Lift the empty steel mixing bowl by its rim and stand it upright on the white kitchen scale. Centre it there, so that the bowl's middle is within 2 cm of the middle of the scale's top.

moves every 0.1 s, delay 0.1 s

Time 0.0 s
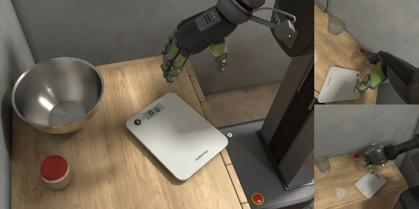C553 R519623362500600500403500477083t516498613i525600610m507602614r489602610l471598591e538559445

hold
R495502504499498501500t500506500i500495502m500494500r500494501l501496502
R487506512499496503500t500512500i500490503m500488500r500489501l501492504
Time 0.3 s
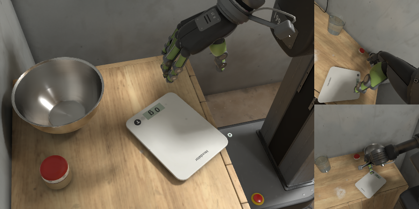C553 R519623362500600500403500477083t516498613i525600610m507602614r489602610l471597591e538559445

R476510522497494505500t500511500i500490503m500488500r500489501
R467514530496492507500t500511500i500490502m500488500r500488500l500493503
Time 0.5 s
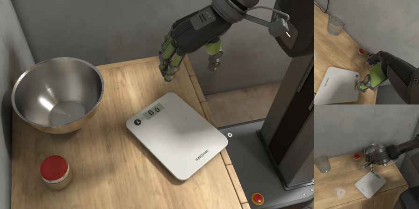C553 R516625364498600499404498474071t516506614i525594612m507594614r489593611l471592594e537560448

R462516534496490508500t500510500i500489502m500488500r500488500l500492503
R461517535496489509500t500510500i500490501m500494500r500496500l500492503
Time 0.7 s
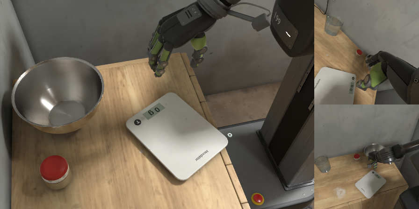C553 R509627370493600495406492468059t516512614i525588613m506587614r489586611l472588595e536562455

R461517534496489509500t500508500i500496501m500495500r500495500l501493502
R461518534496489509500t500502500i500498500m500497500l501497501
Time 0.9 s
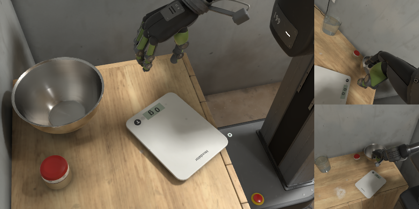C553 R501631377488599492409486461048t516518614i525581614m506582614r489583611l471583597e535565464

R461518535496489509500i500501500m500499500r500497500l500498500
R461517535495490509500t500507498i500497500m500497499
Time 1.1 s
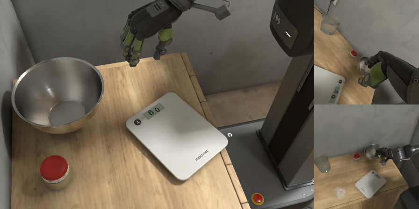C553 R493634383483598488413479455044t516519614i525579614m506580614r489580611l472581598e535571473

R462517534495490508500t500502500i500499500m500499500
R461518533496490508500i500499500
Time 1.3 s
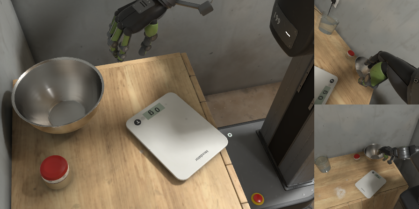C553 R485638390479596483418473450041t516522613i525579614m506579614r489580611l472580598e537577482

R462522530496490509500i500501500
R464527525496490509500
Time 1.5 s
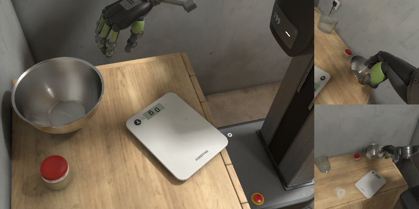C553 R477641396475594479423467445041t516521613i525579614m506579614r489579611l472580597e538583488

R471530517496491508500
R480530507497493506500
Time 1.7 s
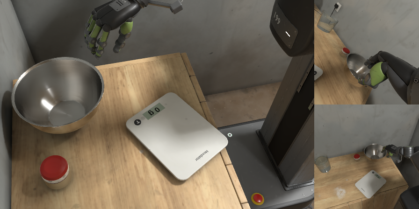C553 R470647401471592474429461441042t516521614i525579614m506579614r489579611l472580597e539588491

R490521500498495504500
R497510498
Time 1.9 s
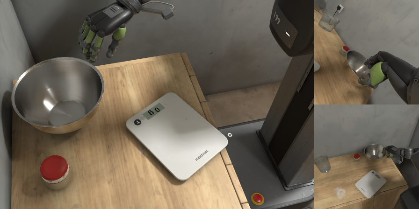C553 R466653402469591471433458439042t516521614i525579614m506579614r489579611l472580597e538593492

hold
hold
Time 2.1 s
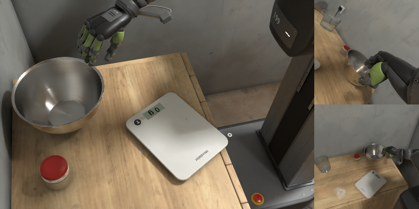C553 R466654401469590470435457438042t516521614i525579614m506579614r489579611l472580597e537596491

hold
hold
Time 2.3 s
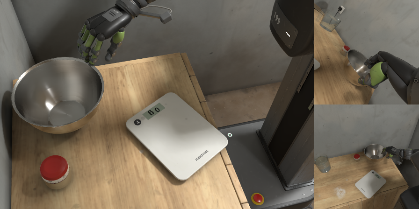C553 R466654401469590470435457438042t516521614i525579614m506579614r489579611l472580597e537596492

hold
hold
R501498498
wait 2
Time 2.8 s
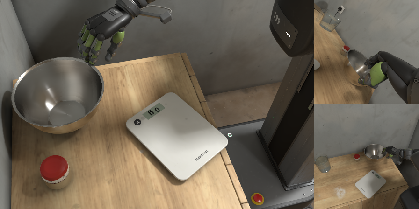C553 R466654401469590470435457438042t516521614i525579614m506579614r489579611l472580597e537596492

hold
R497513496t500504500i500498500m500496500r500497500l500504499
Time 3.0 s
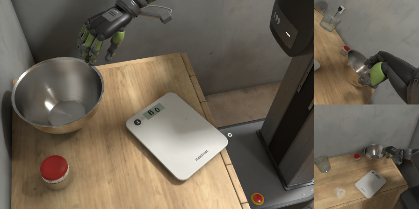C553 R466654401469590470435457438042t516521614i525579614m506579614r489579611l472580597e537596491

R493526493t500506500i500493500m500491500r500491500l500499501
R490537490t500506500i500490500m500492500r500490500l500496501
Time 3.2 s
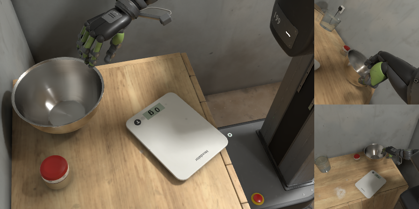C553 R465657400469590470435457438039t516523614i525578614m506577614r489578611l472582597e536597491

R490535490t500505500i500497500m500494500r500494500l501500500
R493529492t500505500i500496500m500494500r500494500l501498500
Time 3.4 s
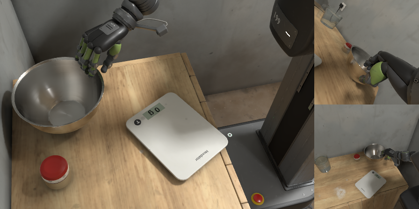C553 R463664398469590470435457438029t516527614i525572614m506571615r489571611l472579598e533601489

R495521494t500505500i500495500m500494500r500494500
R497511497t500505500m500494500r500494500l500500501
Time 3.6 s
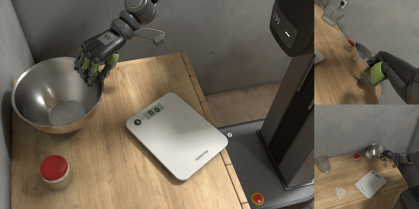C553 R462669397469590470434457438024t516529614i525571614m506568615r489568612l472579598e530606487

R499504498t500505500i500496500m500494500r500494500
Rt500505500i500497500m500494500r500494500l500499500
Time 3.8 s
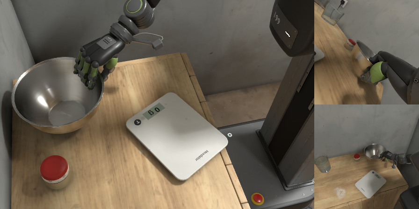C553 R461672396469590470434457438018t516532614i525567613m506565615r489564612l472580598e529608486

Rt500506500i500496500m500494500r500494500l500495501
Rt500506499i500495499m500494499r500493500l500494501
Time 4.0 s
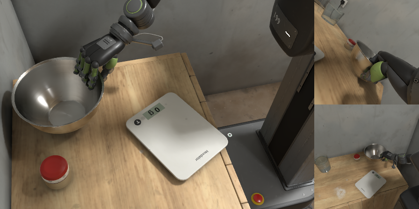C553 R461672396469590470435457438012t516535614i525565613m506561615r489561612l473577598e529608485

Rt500507499i500495499m500494499l500495501
Rt500501500i500495499l500495500
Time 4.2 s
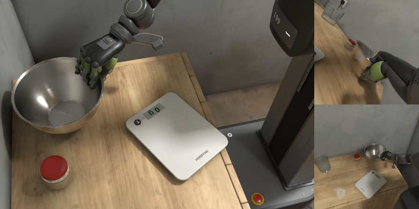C553 R461672396469590470435457438005t516538614i525561612m506557614r489557612l472574599e529608485

Rt501506498i500498500m500499500r500497499l500493500
Rt503518492i499494498m500498498l500489500
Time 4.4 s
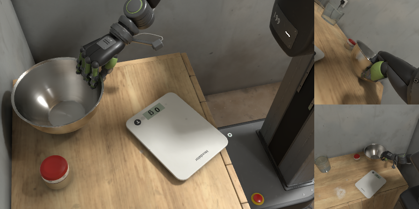C553 R461672396469590470434457438003t516538614i525559612m506555614r489555612l472570599e529608485

Rt504528486i498490496m499495497l500486499
Rt504529485i498489496r500495498l500495500
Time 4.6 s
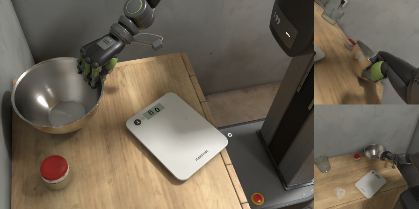C553 R461672396469590470434457438000t516539613i524557611m506554613r489555611l472564599e529608485

Rl501502500
Rr500497499l501502500
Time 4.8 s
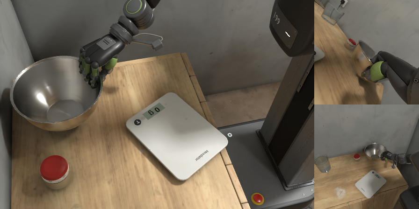C553 R461672396469590470434457438000t516540613i523557611m506553613r489553611l472561599e529608485

hold
Rr500498499l500499500
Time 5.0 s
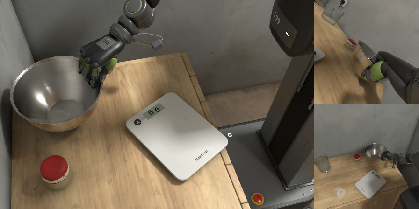C553 R461672396469590470434457438000t516539613i523557611m505553613r489553611l472563599e529608485

R501497500
hold
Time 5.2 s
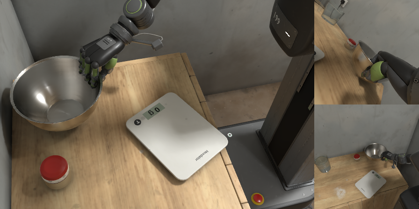C553 R461672396469590470434457438000t516539613i523557611m505553613r489553611l472562599e529608485

hold
hold
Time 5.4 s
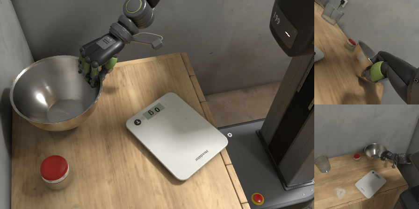C553 R461671397469590470434457438000t516539613i523557611m505553613r489553611l472563599e529608485

R501488500500499501500
R500477502500497501500
R502464503500492501500
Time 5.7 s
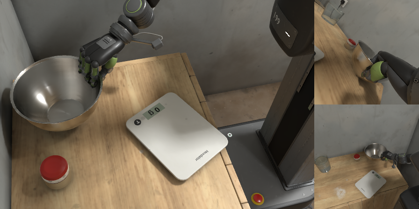C553 R461671397469590470434457438000t516539613i523557611m505553613r489553611l472563599e529607486

R507461505500487500500
R518466504501483500500
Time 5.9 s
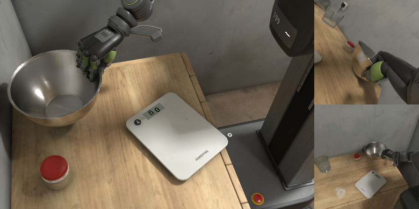C553 R461665397470590469437457435000t516539613i523557611m505553613r489553611l472563599e530602486

R530476502501481500500
R539488499501481500500
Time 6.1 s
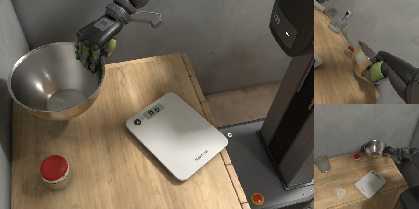C553 R463658398474590467444457429000t516539613i523557611m505553613r489553611l472563599e532594486

R541494497501480500500e512487506
R541498496501480500500e509490504
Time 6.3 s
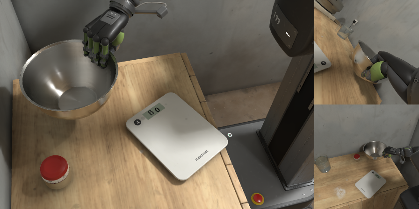C553 R471655398478591464454458422000t516539613i523557611m505553613r489553611l472563599e535589488

R541499495501480501500t503528486r500498499l499499500e507491502
R541499494500480501500
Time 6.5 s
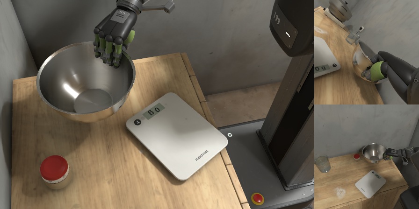C553 R478655398483591462464459416000t516539613i523557611m505553613r489553611l472563599e537587488

R540499493500480500500
R539499493500480500500r499499500l500498500
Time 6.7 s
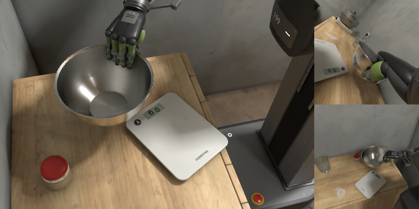C553 R486655397487591461476459412000t516539613i523557611m505553613r489553611l472563600e538586489

R538500492500480500500
R537499491500481500500
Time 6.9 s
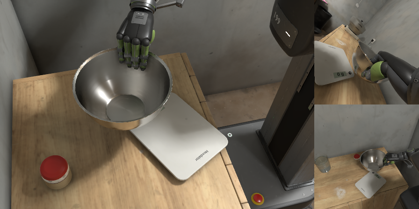C553 R494655396493591460488459410000t516539613i523557611m505553613r489553611l471562600e539585489

R537500490500481499500
R534501490500482500500
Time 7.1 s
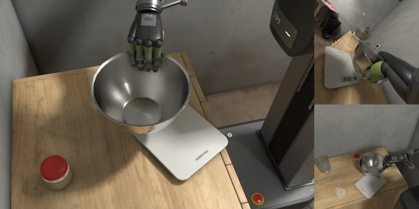C553 R501655395498591459499459409000t516539613i523557611m505553613r488554611l471562600e538584488

R530503490499484500500
R521508493499488500500
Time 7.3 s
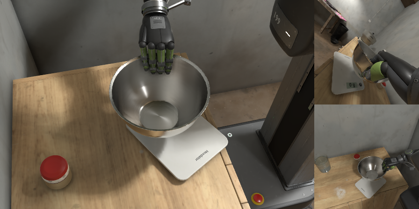C553 R508655393503591460510460409000t516539613i523557611m505553613r488554611l471562600e537583487

R514512495499492499500
R506510497
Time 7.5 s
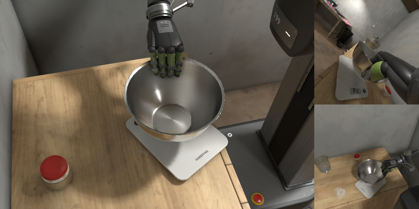C553 R513656391507591460519459411000t516539613i523557611m505553613r488554611l471562600e536584486

hold
hold
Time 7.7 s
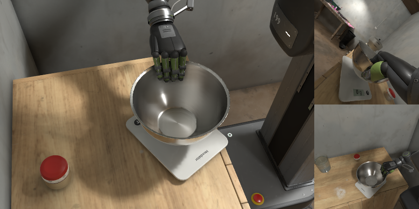C553 R514659391509591460521459411000t516539613i523557611m505553613r488554611l471562600e534585485

R501499500t502528487i500491497
R501499500499500500500
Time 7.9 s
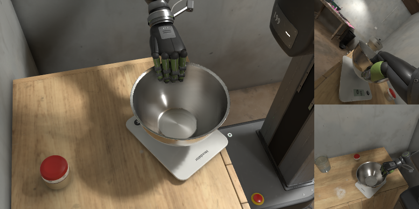C553 R514659391509591460521459411000t516539613i523557611m505553613r488554611l471562600e534585485

hold
hold
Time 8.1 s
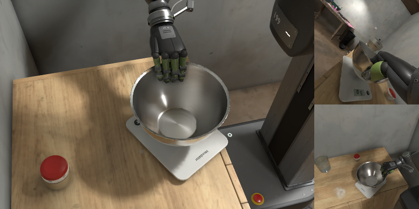C553 R514659391509591460521459411000t515539613i523557611m505553613r488554611l471562600e534585485

hold
R501499499
R501500499
hold
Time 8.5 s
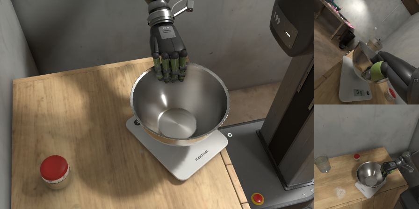C553 R514659391509591460521459411000t515539613i523557611m505553613r488554611l471562600e534585485

hold
hold
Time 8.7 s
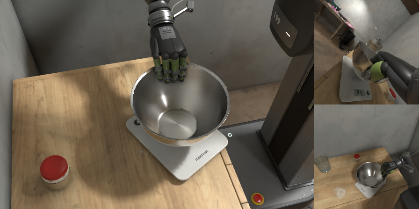C553 R514659391509591460521459411000t515539613i523557611m505553613r488554611l471562600e534586485

R500509499
R500518498
R500520498
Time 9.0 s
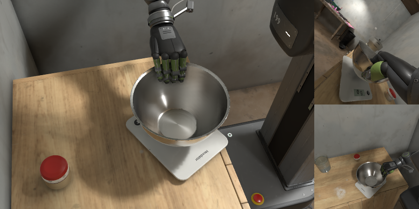C553 R514660391509591460521459411000t515540613i523557611m505553613r488554611l471562600e534586485

R500515498500500501500t501520492i500493498m500498499
R501509499t500507498i500498500m500499500r500499500l500499500
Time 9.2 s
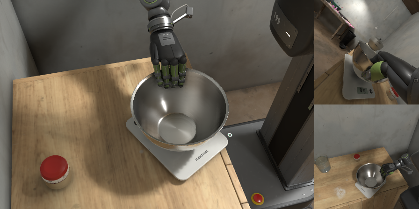C553 R514665390509591460521459411000t515540613i523557611m505553613r488554611l471562600e532589484

R501505499t500499500i500501500m500501500r500501500l500501500
Rm500501500r500502500l500502500
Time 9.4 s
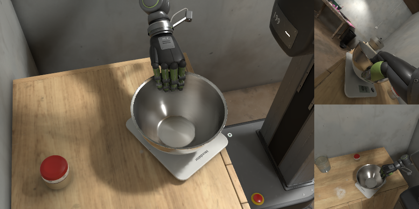C553 R514667390508591460522459411001t515538613i524558612m505553613r488554611l471562600e531590483

Rt500500499i500502501m500502500r500503500l500503500
Rt500500499i500504501m500503500r500503500
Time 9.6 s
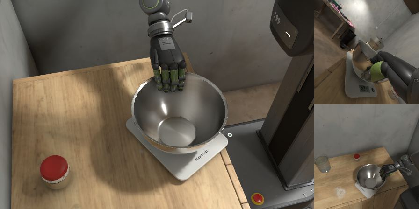C553 R514668390508591460522459411004t515535614i524558611m505554613r488554611l472563600e531590483

Rt500497499i500508502m500508501r500509501l500505500
Rt500489500i500512502m500511501r500519501l499511500
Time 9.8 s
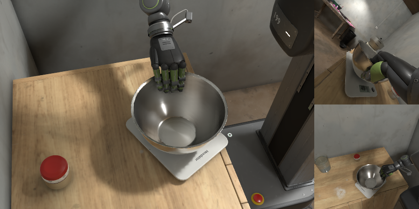C553 R514668390508591460522459411005t516536613i524560612m505555613r488556611l472563600e531591483

Rt500485500i501516501m500519501r500520500l499514499
R500498500t500483501i501518501m501521501l500521496
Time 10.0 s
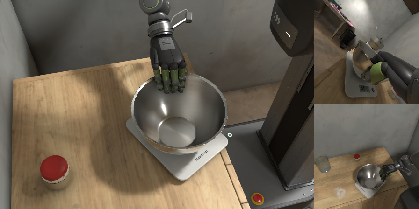C553 R514668390508591460522459412015t515532613i524565613m505561613r488564612l472567600e531591484

R500494501t500482500i501519499m501522500r501515500
R500488504t501482500i501518498m501517501r501518500l500513496e506490502
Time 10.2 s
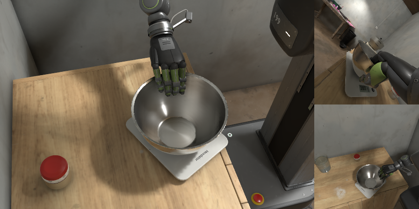C553 R514668390508591460522459412036t516522613i524574614m506574614r488576611l471578598e531591484

R500481506t501483500i500518497m500519500r500520499l500510496
R499471509t500486500i500516496r500516498
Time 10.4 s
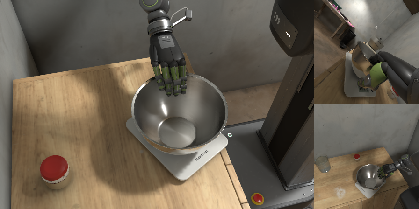C553 R514666391508591460522459411058t516512613i525585613m506586614r489586612l472588596e532589484

R498461512t500492500m500511499l499506497
R497454514l499505498
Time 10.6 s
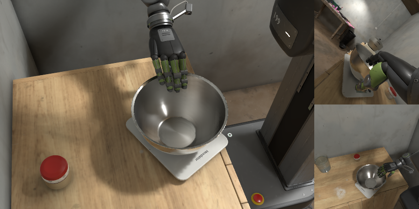C553 R513661393508591459522459412078t516501613i525594611m506597615r488598611l472593593e534586485

R498451514
R498454512
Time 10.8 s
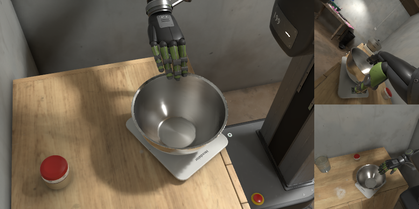C553 R513652396508591459522459412083t516498613i525598610m506602614r489602610l471596592e539582488

R498460509
R499472506
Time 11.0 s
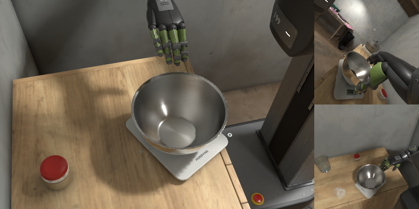C553 R512643398508591459522459412083t516498613i525598610m506602614r489602610l471597591e545578490

R499485503
hold
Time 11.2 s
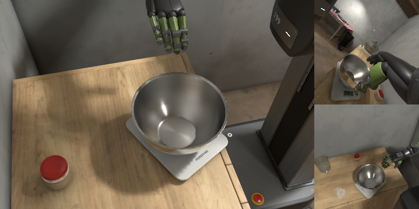C553 R512637400508591459522459412083t516498613i525599610m506602614r489602610l471598591e548576491

R500500499
hold
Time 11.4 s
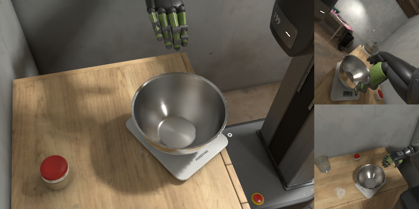C553 R511635400508591460522459411083t516498613i525599610m506602614r489602610l471598591e548576491

hold
hold
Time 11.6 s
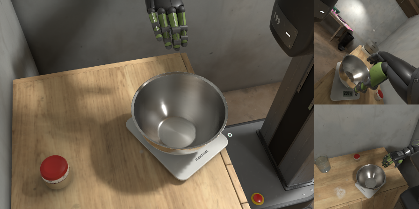C553 R511636400508591460522459411083t516498613i525599610m506602614r489602610l471598591e548576491

hold
hold
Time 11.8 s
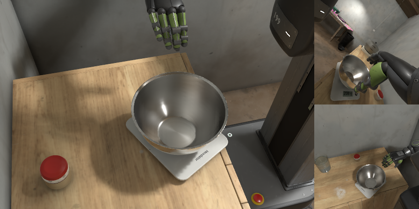C553 R512636400508591460522459412083t516498613i525599610m506602614r489602610l471598591e548576491

hold
hold
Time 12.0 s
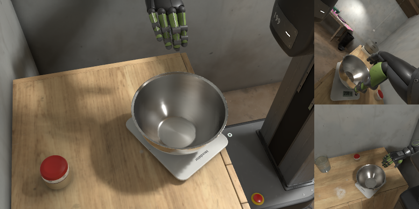C553 R512636400508591460522459412083t516498613i525599610m506602614r489602610l471598591e548576491

hold
hold
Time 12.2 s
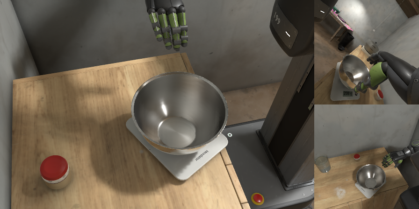C553 R512636400508591460522459412083t516498613i525599610m506602614r489602610l471598591e548576491

done
